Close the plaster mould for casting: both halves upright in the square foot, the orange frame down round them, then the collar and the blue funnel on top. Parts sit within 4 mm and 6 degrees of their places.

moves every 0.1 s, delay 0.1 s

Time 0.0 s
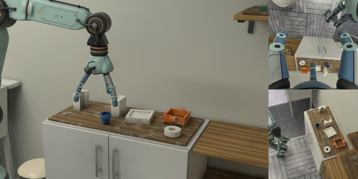C518 R470605549500600500434500575142t500418647i571541647m429541647e385535562

hold
B503499500
B512497500
B523495500
B535492500
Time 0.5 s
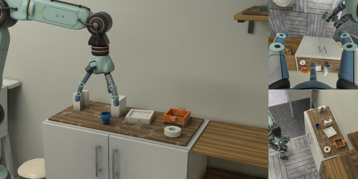C518 R472604550500600501434500575142t500418647i571541647m429541647e387535563

B545490500
B552488501
B557487501
B561486500
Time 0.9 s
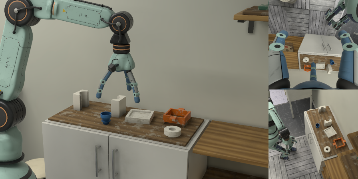C518 R491605561500600501434500575142t500418647i571541647m429541647e403535572

B562486500
B561486500
B558487500
B553488500
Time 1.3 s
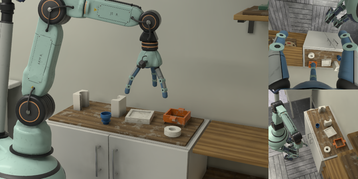C518 R516605575500600500434500575142t500418647i571541647m429541647e428535586

B546490501
B537492501
B526494500
B515496500
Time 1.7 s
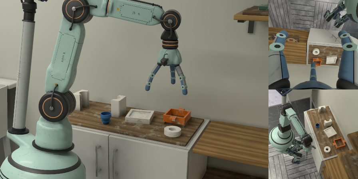C518 R533605584500600500434500575142t500418647i571541647m429541647e446535596

hold
hold
hold
hold
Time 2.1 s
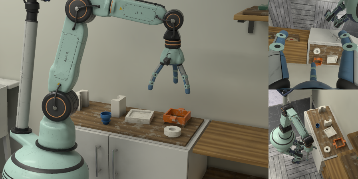C518 R535605585500600500434500575142t500418647i571541647m429541647e450535598

hold
hold
hold
R495504511t500503500i497498500m503498500
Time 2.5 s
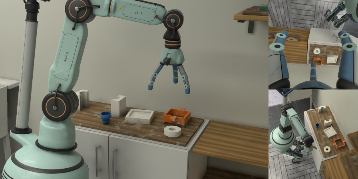C518 R535605585500600500434500575142t500418647i571541647m429541647e450535598

R490509523500499500500t500512500i490494500m510494500
R485512534500497500500i490494500m510494500
R482515542500496500500t500510499i491495499m509495499
R480518548500494500500t500506500i491495500m509495500
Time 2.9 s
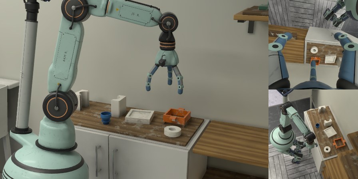C518 R530609596500600500432500573124t500430647i561535647m439535647e446534599

R478519550501491500500t500505500i490495500m510495500
R477519551501490500500t500505500i490494500m510494500
R477519552501490500500t500507500i490494500m510494500
R477519552501490500500t500508500i490494500m510494500
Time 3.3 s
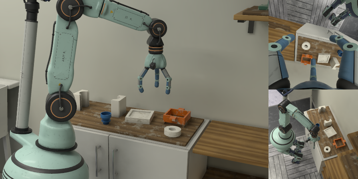C518 R520617618500600499423501564102t500437647i549528647m451528647e439533599

R478519552501490500500t500508500i490494500m510494500
R478520552501490500500t500508500i490494500m510494500
R477520553501490501500t500509500i490494500m510494500
R477520553501490501500t500509500i490495500m510495500
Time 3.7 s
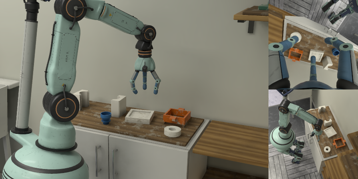C518 R510626641500600499414501551077t500447647i537521647m463521647e439533599

R478520552502491500500t500511500i495497500m505497500
R478520552502491500500t500512500i496498500m504498500
R478519552501490500500t500508500i499499500m501499500
R477520552501490501500t500505498i490494497m510494497
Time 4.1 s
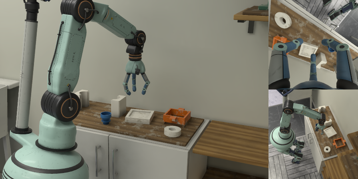C518 R499635663501600499408501538056t500461647i530517647m470517647e445535604

R477520552501490501500t500504500i499500500m501500500
R478520551501490500500t500506499i494496498m506496498
R478520552501490500500t500502501i504502501m496502501
R478520552501491501500
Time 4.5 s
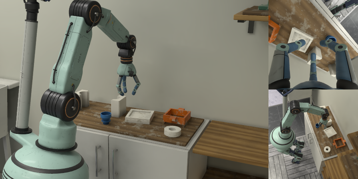C518 R489643685501600499403501524044t500467646i525514646m475514646e451539617

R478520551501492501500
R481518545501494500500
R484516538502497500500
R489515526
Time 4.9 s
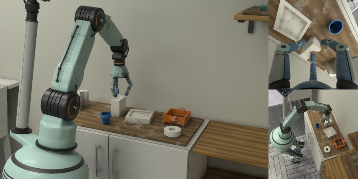C518 R480651706500600499401501513051t500466647i529516646m471516646e453547633

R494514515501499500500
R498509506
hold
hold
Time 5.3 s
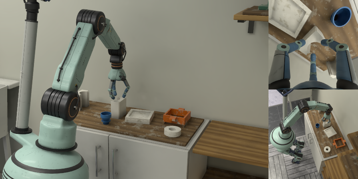C518 R477656712500600500401500512051t500466647i529516647m471516647e454551640

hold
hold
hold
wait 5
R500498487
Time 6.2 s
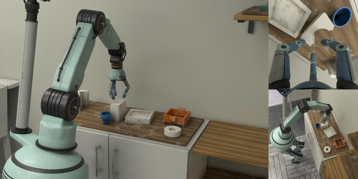C518 R477656711500600500401500512051t500466647i529516647m471516647e454551639

R501496473
R501494464
R501495464
R501500473
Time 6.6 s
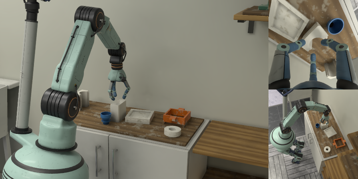C518 R478655702500600501401500512051t500466647i529516647m471516647e453546632

R500506485
R500505494
hold
R500500500
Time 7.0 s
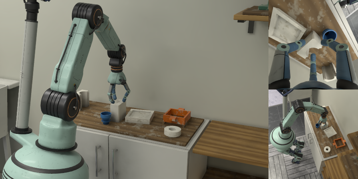C518 R478656694500600501401500512051t500466647i529516647m471516647e452544627

hold
R500502500t500506500i495497500m505497500
R500512500t500512500i490494500m510494500
R500522500t500513500i490494500m510494500
R500525500t500503500i498499500m502499500
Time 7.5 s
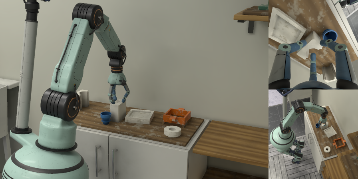C518 R478658694500600500401500512041t500472647i525514647m475514647e452544628

R500521500500501500500t500507497i491495496m509495496
R499513500t500516492i480489489m520489489
Rt500524487i471484482m528484482
Rt500524487i472485482m528484482
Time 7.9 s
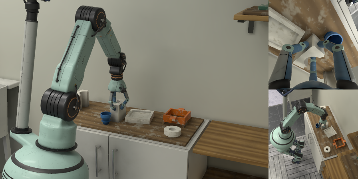C518 R478666694500600500401500513028t500478646i519510645m481511645e454547632

Rt500523488
Ri473486483
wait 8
R500489500
R500475500500502500500
R500459501500512500500
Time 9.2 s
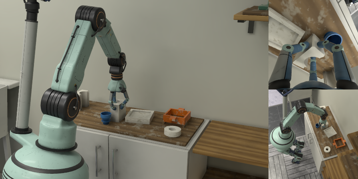C518 R478664693500600500401500513027t500479645i518510645m481511646e454546631

R500448501500522500500m528483481
R500445500500528499500
R501448500500531499500
R504455501500528499500
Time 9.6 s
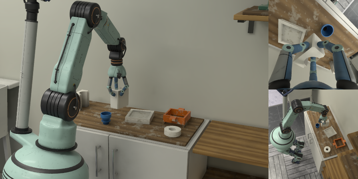C518 R478644694501600500409501541027t500479645i518510645m481511646e450541623

R507464501500523499500
R513474502500519499500
R518483502501518499500
R522494503501517499500
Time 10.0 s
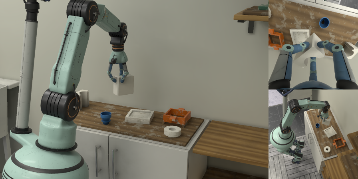C518 R481628694502600499430502571027t500479645i518510645m481511646e448539619

R525504503500518499500
R525513504500519499500
R522519503501519499500
R517525502501521498500
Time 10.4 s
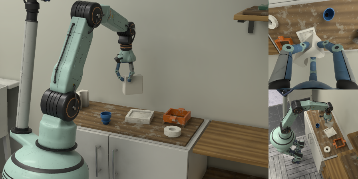C518 R492630696502600498452502588027t500479645i518510645m481511646e452542623

R512531501501522498500
R507537501501522498500
R504540500501521498500
R501535500501514499500
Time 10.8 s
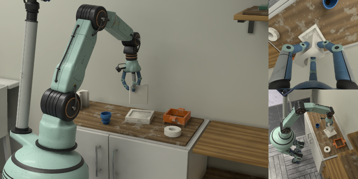C518 R497643696504600499484502599027t500479645i518510645m481511646e457546628

R500526500501507500500
R500513500
R499504499
hold
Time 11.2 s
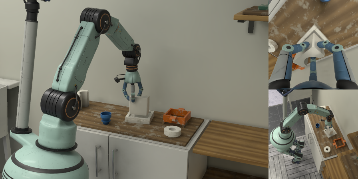C518 R498656697504600499498501600027t500479645i518510645m480511646e459549632

R500498500500500499500
hold
hold
R499501500500499499500
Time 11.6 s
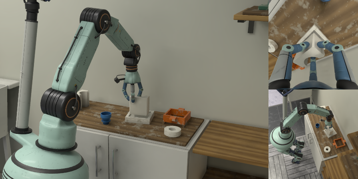C518 R498656696504600499498501600027t500479645i518510645m480511646e459549632

R499503500
R499504500500499499500
R500504500501499499500
R500506500i474486484m528482480
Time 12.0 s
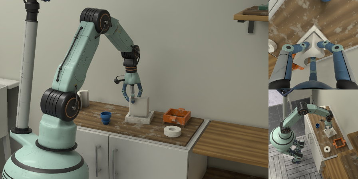C518 R498657696505600499497501600027t500479645i518510645m480511646e459549633

R500507500
R500507500
R500506500
R500503499
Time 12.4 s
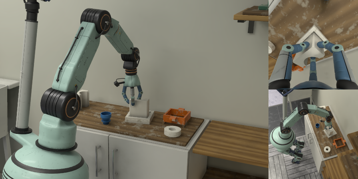C518 R498660697505600500496500600027t500479645i518510645m480510646e460550634

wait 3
Rt500512495i487492494m516490492
Rt500499500i499500500m501500500
R500499500t500498500i502501500m498501500
R500497500t500496500i503502500m497502500
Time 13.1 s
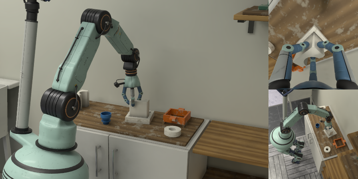C518 R498661696505600500496500600029t500478646i518511645m479511646e460550634

R500487500t500491500i508504500m493504500
R500475500t500491501i509505501m493505500
R499465500i507504501
R498462501m498502500
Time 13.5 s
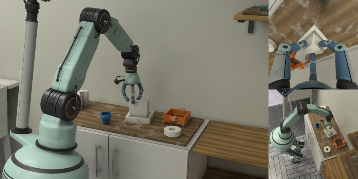C518 R498655696506600500496500600045t500470646i525515646m473515646e458548631

R492467505t500499500
R485478508t500499500
R476490513500502501500
R467499518500503501500
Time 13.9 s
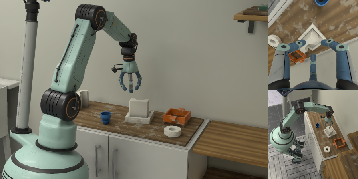C518 R494641698506600500496500600051t500467647i529517646m471517646e455545627

R458506523500503501500
R451509526500504501500
R448510527500505502500
R448509528501505502500
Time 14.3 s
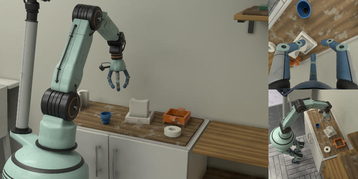C518 R476643707505600499501501600051t500467647i529517646m471517646e450546632

R447510528501505502500
R448510528501505502500
R448510528501505502500
R448510527501505502500
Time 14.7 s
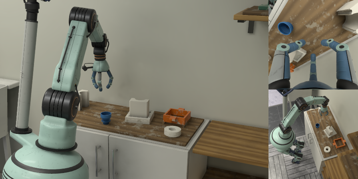C518 R453647719503600499509500600051t500467647i529517646m471517646e444550641

R447510527501505502500
R450509526501504501500
R456508523501503501500
R464507519501502501500
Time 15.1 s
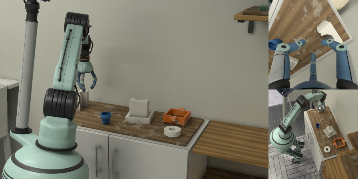C518 R430651731501600500517500599051t500467647i529517646m471517646e436556651

R476509513
R487511508500501501500
R495508503
hold
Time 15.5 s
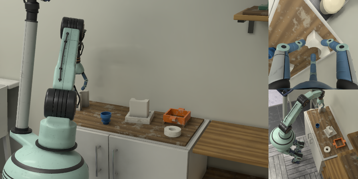C518 R419655737501600500519500598051t500467647i529517646m471517646e430562657

R500500500
hold
R500502500t500506500i496497500m505497500
R501512499t500512500i490494500m510494500
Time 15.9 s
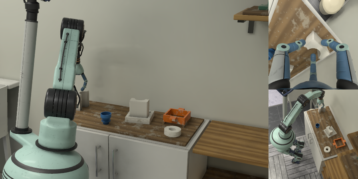C518 R418656737500600500519500598051t500467647i529517646m471517646e430562658

R501521499t500512500m510494500
R501523501t500505500i491495500m509495500
R500520500t500505500i496498500m504498500
R500513500t500507497i494497497m506497497
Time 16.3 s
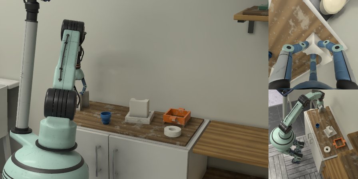C518 R418664737500600500519500598031t500477647i520511647m480511647e430565660

Rt500516493i483491491m517490491
Rt500522488i474486483m527484482
Rt500522488i473485483m527484482
Rt500523487i473485482m528483481
hold
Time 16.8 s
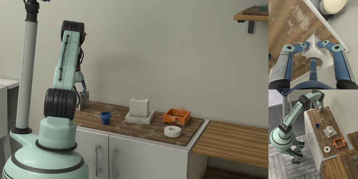C518 R418666737500600500519500598027t500480646i519510645m481511646e430566660

Ri472485482
Rm529482481
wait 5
R501489500
R504478499500501500500
R512476497501503500500
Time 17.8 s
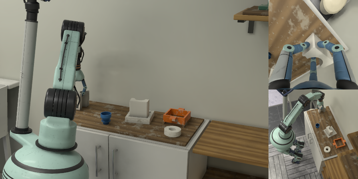C518 R419663737500600500519500598027t500481645i519511645m481512646e431565660

R522482494500507500500t500521489i472485482m529481479
R534488490500515500500
R545494487500522499500
R554497485499527499500
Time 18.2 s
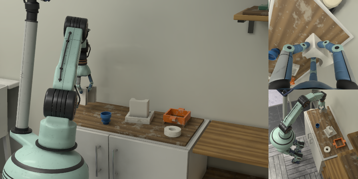C518 R431657734500600500536500593027t500481645i518511645m480512646e435560655

R558497484499530499500
R560497484500531499500
R561496483500532498500
R561497483500532498500
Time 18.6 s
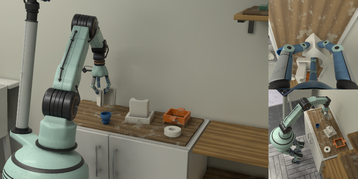C518 R456656727500600499573501568027t500481645i518511645m480512646e445557650

R561497483500532498500
R561497483500532498500
R559497483499530498500
R553497485499525498500
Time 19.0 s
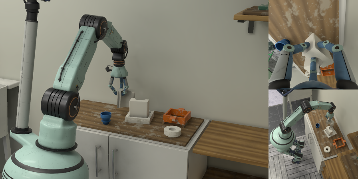C518 R483655720501600498597500526027t500481645i518511645m480512646e455557647

R545498488500518498500
R533501491500510498500
R521503493
R509502497500501499500
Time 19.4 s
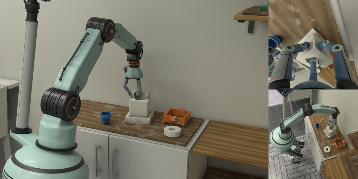C518 R501655715501600497600499503027t500481645i518511645m480512646e463560646

hold
R500499500i472486482m530481478
hold
R499499500
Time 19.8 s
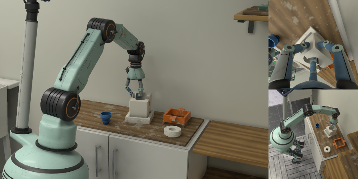C518 R502656715502600497600498502027t500481645i518511645m480512646e464561645

R498501498499499498500
R497503496499498498500
R497504495499498498500
R497505495499499498500
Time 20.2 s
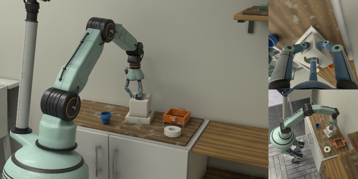C518 R502657714504600497600497504027t500481645i518511645m480512646e463560645

R498506497499499498500
R499507499
R500508500
R500506500
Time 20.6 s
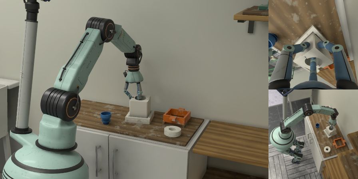C518 R501660713505600496600495505027t500481645i518511645m480512646e463560645

R500503500
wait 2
R500501500500500500500t500511496i485492493m517490491
R500500500t500501500i499500500m501500500
Rt500498500i502501500m498501500
R500498500t500496500i503502500m497502500
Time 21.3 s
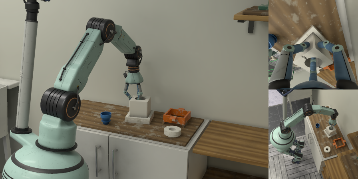C518 R501661713505600496600495505028t500480646i519512646m479512647e463560646

R500487500t500488500i509505500m492504499
R501476500t500475500i521511500m481510499
R502471499t500468501i528515501m474515500
R505471498t500464500i532518500m469518500
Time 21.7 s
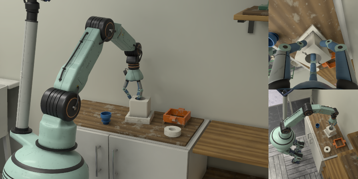C518 R501656713506600496600495505052t500466646i529517646m470517647e462559644

R513478496500498500500t500465500i529516501m468519500
R520488493500496501500t500476500i523513499m478513499
R528497490500492501500t500490500m488507499
R536503487500488501500t500495499
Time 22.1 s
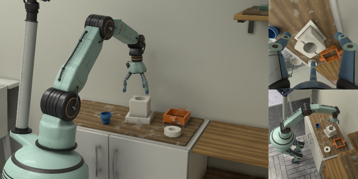C518 R506646711505600496600495508139t500422647i566538648m432539647e463557641

R545507485500485502500t500496499
R550510483500483502500t500498499
R554511481501481502500
R553510481501481502500
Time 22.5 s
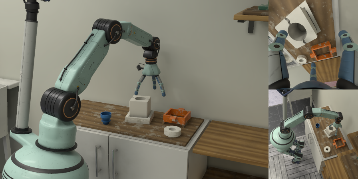C518 R525649705503600498595498530142t500417646i571541646m429541647e472562641

R548509483501483501500
R542509486501486500500
R532512489501490500500
R524516491500493500500
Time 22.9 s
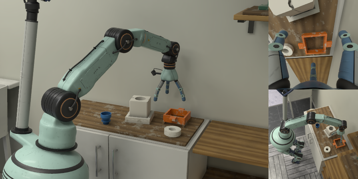C518 R546653698500600500585500553142t500418646i571541646m429541647e484572640

R516522494
R509527497500499500500
R504528499
R501525500
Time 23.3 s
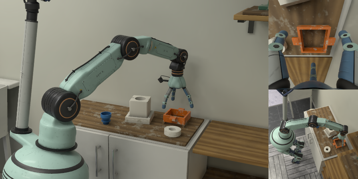C518 R554662695500600500581500559142t500418646i571541646m429541647e490579641

R500515501
hold
hold
hold
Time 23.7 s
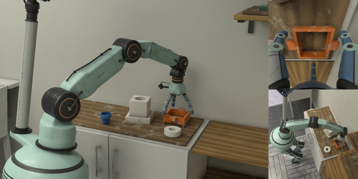C518 R555669695500600500581500559142t500418646i571541646m429541647e491582642

R500510500t500513500i489494500m511494499
R500519501
R500514501t500510500i491495500m508495499
R500504501t500501502i496497502m502499502
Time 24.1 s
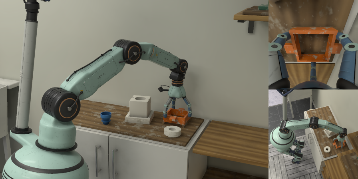C518 R555674695500600500581500559129t500427646i563537646m439536647e492583643

Rt500513504i482488505m515491505
Rt500524504i468479504m530482504
Rt500527502i466478501m533481501
Rt500527502i467478501
Rm531483500
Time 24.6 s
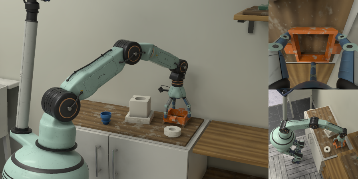C518 R555674695500600500581500559124t500429648i560537648m441534649e492584643

Ri467477500
Ri467477501
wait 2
R499489500i468476500
R499476500
R500464500500499500500
R499459500500497500500
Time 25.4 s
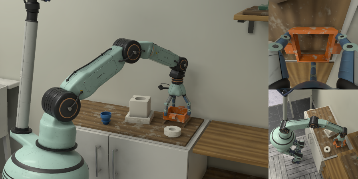C518 R554669696500600500581500559124t500428648i561536648m442534649e491582642

R495460501500497500500
R490466502500497500500i467475500m529482500
R485472503500497500500
R480477503500497500500
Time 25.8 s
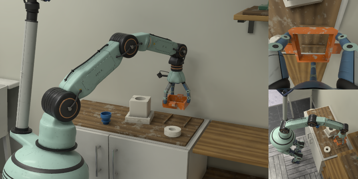C518 R552653696500600500578500562124t500428648i561536648m442534649e488575640

R475483504500497500500
R470486506500497500500
R462490507500496500500i468474500
R455493508500496500500
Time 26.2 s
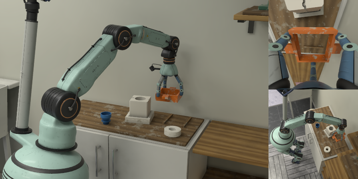C518 R542644698501600501575499566124t500428648i561536648m442534649e480566638

R448493510500495501500
R444493511500495501500
R449495509500496500500
R460499507500497500500
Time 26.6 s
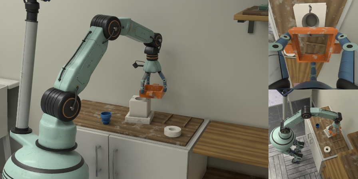C518 R519642702501600501571499571124t500428648i561535648m442534649e468555635

R474508504499498501500
R486515502
R495512501i468474500m528482500
hold
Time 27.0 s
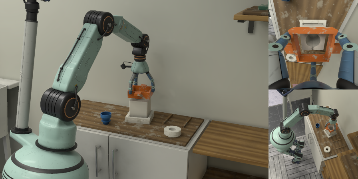C518 R507645703501600500568500573124t500428648i561535648m442534649e463552635

hold
R500499500
R500500500
R500503500501500500500
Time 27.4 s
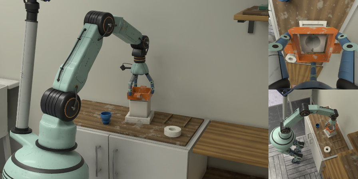C518 R506646703500600500568500573124t500428648i561535648m442534649e463552635

R501506499t500528502i468473500m527481500
R501507499
R500508500
R500509500
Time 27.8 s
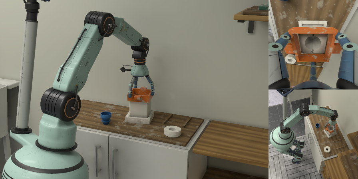C518 R507649703500600501568499573124t500428648i561535648m442533649e463553635

R500510500
R500515500
R500520500
R500523500m526482501
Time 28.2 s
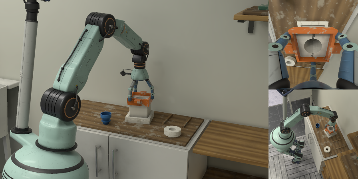C518 R507655703500600501568499573124t500428648i561535648m442533649e464554637

R500523500
R500522500
R500521500
R500516500
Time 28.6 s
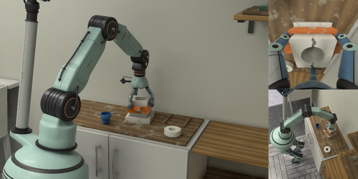C518 R507665703500600501568499573124t500428648i561535648m442533649e466557640

R499510500
R500506500
R500504500
R500502500
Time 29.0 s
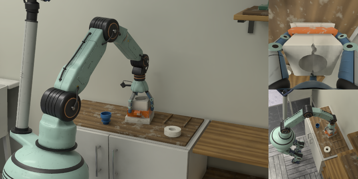C518 R507669703500600501568499573124t500428648i561535648m442533649e467559642

Rt501530502i468472500m525483501
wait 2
Rt500515503i484487503m512491502
R500499500t500499500i500500501m500500501
R500498500t500498500i502501500m498501500
R500497500t500497500i503502500m497502500
R500490500t500494500i505503500m493504500
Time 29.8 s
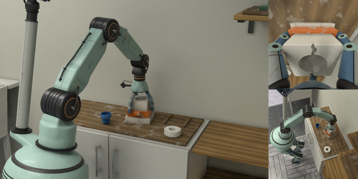C518 R507669703500600501568499573129t500425647i564537648m440534650e468559642

R500482500t500494499i506503499m493505498
R500472500t500497499i503501499m495503498
R500465500i501500499m497502498
R500461500t500501500
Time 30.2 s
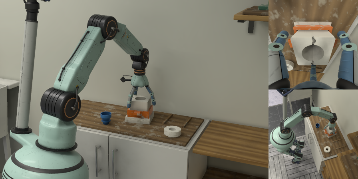C518 R507659703500600501568499573142t500419647i569539647m433539648e466556639

R500463500499500501500i500501499m498501499
R500477500
R500493500
hold
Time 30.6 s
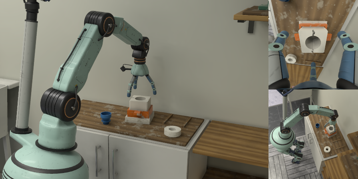C518 R506647703500600501568500573142t500420647i569540647m431540647e463553635

hold
R504495495t500506500i495497500m504497500
R509490489t500512500i489493500m510494500
R515495478t500511500i490494500
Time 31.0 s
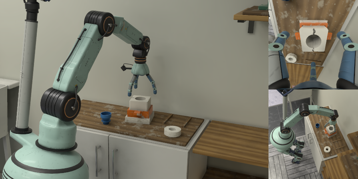C518 R508645702500600500568500573136t500424647i565538647m434538647e463552635

R522504469t500508500i490494500m509495500
R529509462t500505500i490494500m509495500
R532511456t500505500i496497500m509495500
R534512453499501499500t500505499i496498500m503499499
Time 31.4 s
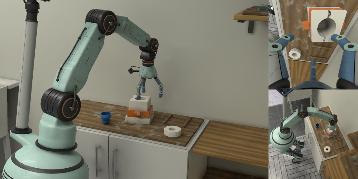C518 R518647687499600501568500573109t500435647i552530647m446531647e465550629

R534511453t500507499i498499500m503499499
R534511454t500499500i494497500m504498500
R532511456t500508501i483490499m517490499
R527511463t500501500i497498500m504498500
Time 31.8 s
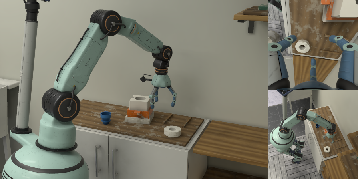C518 R534652667500600500569500572099t500440647i548528647m451528647e471550623

R522511470t500502500i505503500m496502500
R517514477
R514518481
R510522485
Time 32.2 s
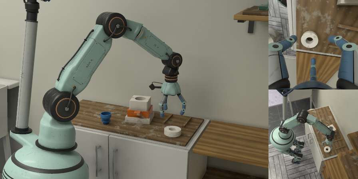C518 R543658655500600500569500572097t500443647i548528647m452528647e476552619

R507525490500500500500
R504526494
R502524497
R500515500
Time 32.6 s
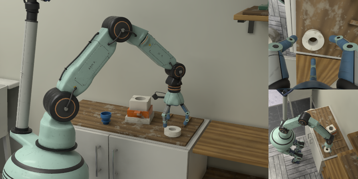C518 R546669651500600500569500572098t500443647i549528647m451528647e482556620

hold
R500500500
hold
R500501500t500507500i495497500m505497500
R499509501t500513500i490494500m510494500
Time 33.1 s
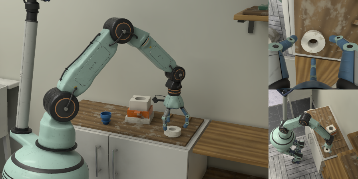C518 R546672651500600500569500572098t500443647i549528647m451528647e483557621

R499517501i490494500m510494500
R499518500t500509500i491495500m509495500
R500514500t500505499i492495499m508495499
R500509500t500515496i481489495m520489495
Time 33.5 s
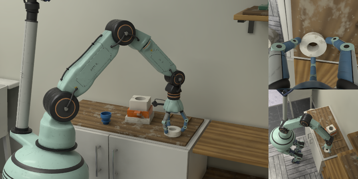C518 R545677651500600500569500572077t500454647i540523647m459523647e485559622

Rt500524493i470483489m531482489
Rt500525493i469483489m532482489
Rt500522495i472484491m530484491
Rt500520495i474486492m528485492
Rt500519496i475486493m526486493
Rt500518496i476487493m525486493
Ri477488494m525487494
Rt500517496m524487494
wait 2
R500491500
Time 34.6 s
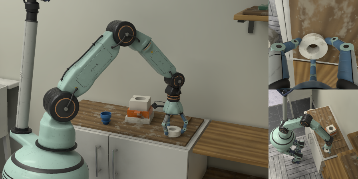C518 R545679651500600500569500572073t500456646i538522646m461522646e486560622

R500478501
R500469502
R498465503
R494468508
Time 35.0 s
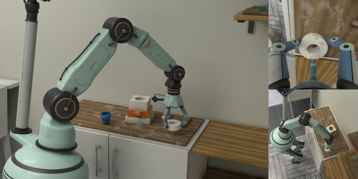C518 R545669651500600500569500572073t500456646i538522646m461522646e483557621

R489473515
R484479522
R479483529
R474483537
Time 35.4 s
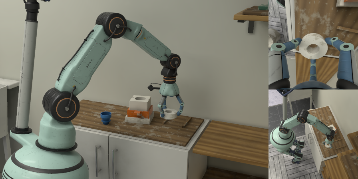C518 R540658659500600500569500572073t500456646i538522646m461522646e476552620

R470481544
R468481546
R467481545
R467480546
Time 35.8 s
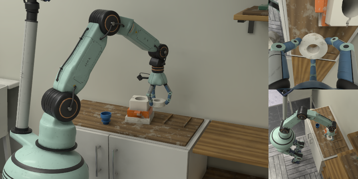C518 R526650678500600500569500572073t500456646i538522646m461522646e469550625

R468481544
R472484540
R477488533
R482496525
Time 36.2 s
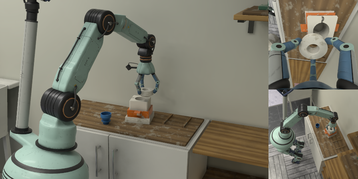C518 R513642696500600500569500572073t500456646i538522646m461522646e464550630

R486505519
R492514512
R496518506
R498513502
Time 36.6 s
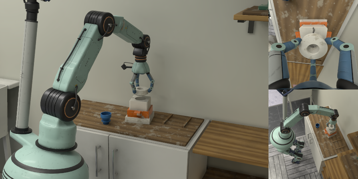C518 R507646703500600500569500572073t500456646i538522646m461522646e463552635

hold
R500500499
hold
R501500500
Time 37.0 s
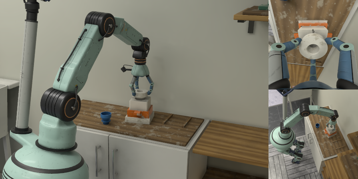C518 R507648703500600500569500572073t500456646i538522646m461522646e464553636

R501502499
R501505498
R501507498500500499500i477489494m525488493
R501507499
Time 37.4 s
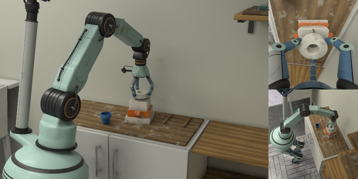C518 R508650703500600500569500572073t500456646i538522646m461522646e464553636

R500507501
R500506501
R500504500
hold
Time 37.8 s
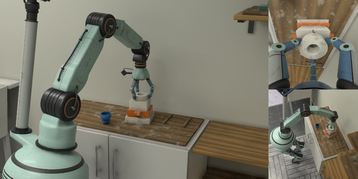C518 R508652703501600500569499572073t500456646i539522646m461523646e464554637

hold
R500500500t500512498i482491496m518490496
Rt500504499i494497499m506497499
R500499500t500499500i501500500m499501500
R500496500t500497500i503502500m498502500
R499487499t500495500i504502500m496502500
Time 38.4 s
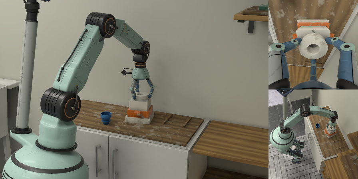C518 R508652703501600500569499572077t500455646i540523646m459524646e464554637

R498479499t500493500i505503500m495503500
R492479497m496502500
R485485495t500497500m498501500
R477496491i500501500
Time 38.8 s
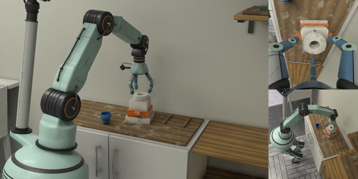C518 R505644702501600500569499572088t500448646i545526646m455526646e462551634

R469506488
R459512485500500501500t500500501
R451515482
R449516481
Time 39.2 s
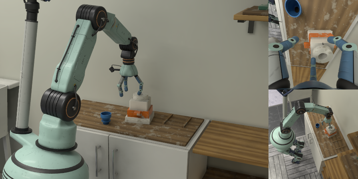C518 R490647696501600500569499572089t500448647i545526646m455526646e456545628

R451515482
R459514485
R467514488
R475517490
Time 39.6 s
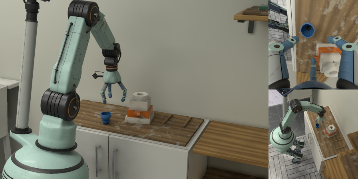C518 R470654688501600500569499572089t500448647i545526646m455526646e449541622

R483520493
R490524497
R495523499
R498515499
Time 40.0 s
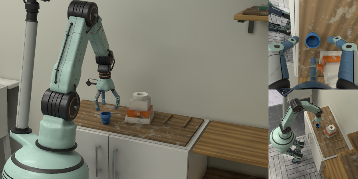C518 R463664685500600500569500572089t500448647i545526646m455526646e448541624

hold
hold
hold
R501508500t500505500i495496501m505497501
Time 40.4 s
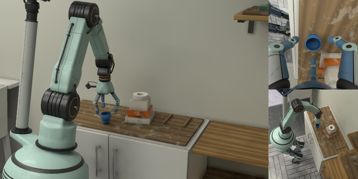C518 R463666685500600500569500572089t500448647i545526646m455526646e448542626

R501517500t500511500i489493501m511494501
R501518500t500512499m510494500
R500515499t500512500i490494500m510494500
R500508499t500512500i489494500m511494500
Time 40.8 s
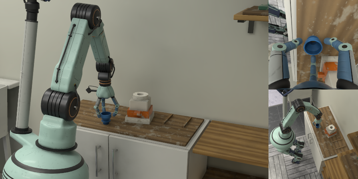C518 R464672685500600500569500572067t500459647i535520647m464521647e450544629

Rt500503500i495497499m504497499
Rt500511497i485491495m515491495
Rt500520493i475486489m525486489
Rt500526490i469483484m531483485
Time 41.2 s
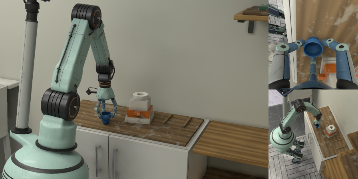C518 R464673685500600500569500572051t500466646i529516646m471516646e450545631

hold
Rt500523490m528483485
Rt500522491i471484485m527483486
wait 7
R500488501
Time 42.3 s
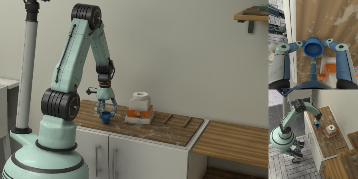C518 R464673685500600500569500572049t500468646i528516646m472517646e450545631

R501476501
R504469501
R507467502
R512468505
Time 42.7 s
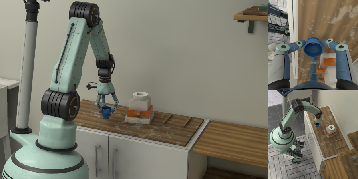C518 R464665685500600500569500572049t500468646i528516646m472517646e449542625

R516471506i471485485m526482486
R521475508
R526477510
R533476512
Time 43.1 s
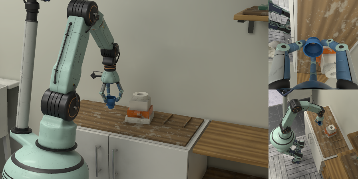C518 R471652688500600500569500572049t500468646i528516646m472516646e448540621

R540475515
R545473517
R548472518
R543475516
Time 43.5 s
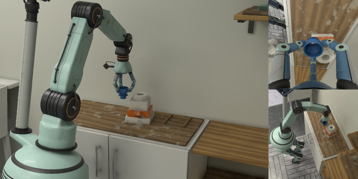C518 R488640695500600500569500572049t500468646i528516646m472516646e453543624

R536480514
R529490511
R522501508
R513511505
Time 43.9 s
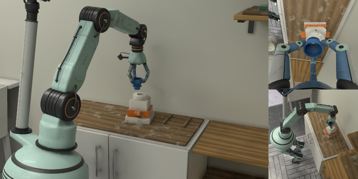C518 R504632701499600500569500572049t500468646i528516646m471516646e460548630

R506518503
R502513501500500500500
hold
hold
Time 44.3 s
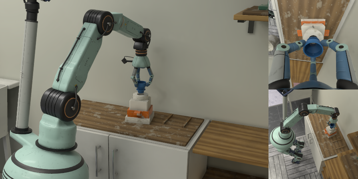C518 R508637703500600500569500572049t500468646i528516646m471516646e462551633

hold
hold
R499502500
R498505501499500500500
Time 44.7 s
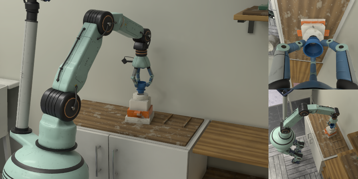C518 R508637703500600500569500572049t500468646i528516646m471516646e462551633

R499507501
R500507500
R500507500
R500508500i472483486m528483486
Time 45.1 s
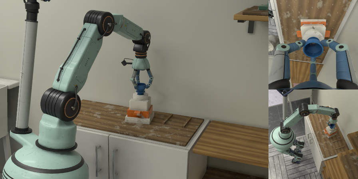C518 R508640703500600499569501572049t500468646i528516646m471516646e463552634

R500508500
R500506500
R500504500
hold
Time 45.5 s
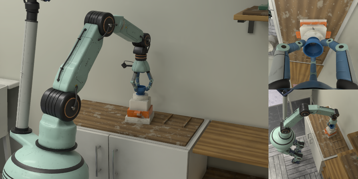C518 R508643703500600499569501572049t500468646i528516646m472517646e463552635

R500500500
hold
Rt500517494i478488491m521486491
Rt500506498i492496498m507495498
R500499500t500499500i501500500m499500500
R500498500t500497500i503501500m498502500
R500496500t500496500i504502500m496502500
R500488500t500486500i513508500m488507500
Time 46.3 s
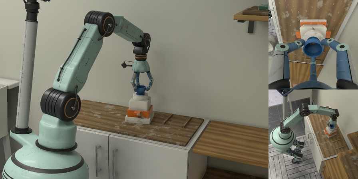C518 R508642703500600499569501572055t500465646i531517646m470518646e463552635

R500479500i511507500m489506500
R498476498t500492500
R496477495i502502500
R494480491
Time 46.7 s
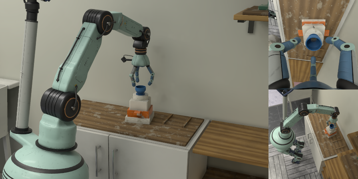C518 R507634702500600499569501572079t500452646i541523646m459524646e462550633

R491484487500500500500
R487489482
R483493476
R478493469500500500500
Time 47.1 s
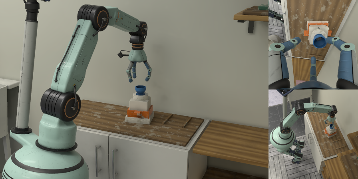C518 R503628696500600500569500572080t500452646i541524647m458524646e458545627

R474493463
R476493466500500500500
R480495472
R489497484
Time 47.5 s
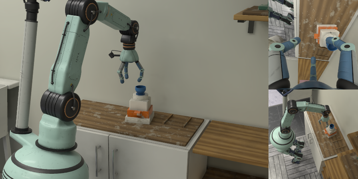C518 R492625681501600501569499572080t500452646i541524647m458524646e449537612

hold
hold
hold
hold
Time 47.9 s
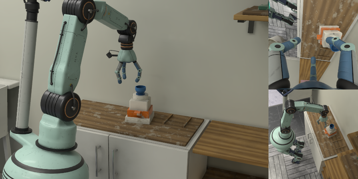C518 R491624678500600500569500572080t500452646i541524647m458524646e446536608

hold
hold
hold
hold
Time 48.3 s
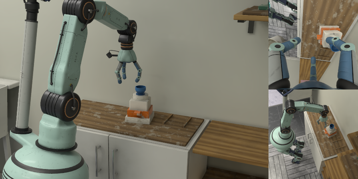C518 R491624678500600500569500572080t500452646i541524647m458524646e446536609

hold
hold
hold
hold
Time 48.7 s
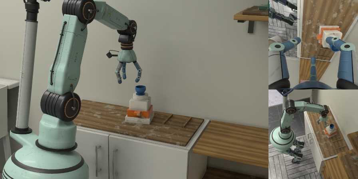C518 R491624678500600500569500572080t500452646i541524647m458524646e446536609

done
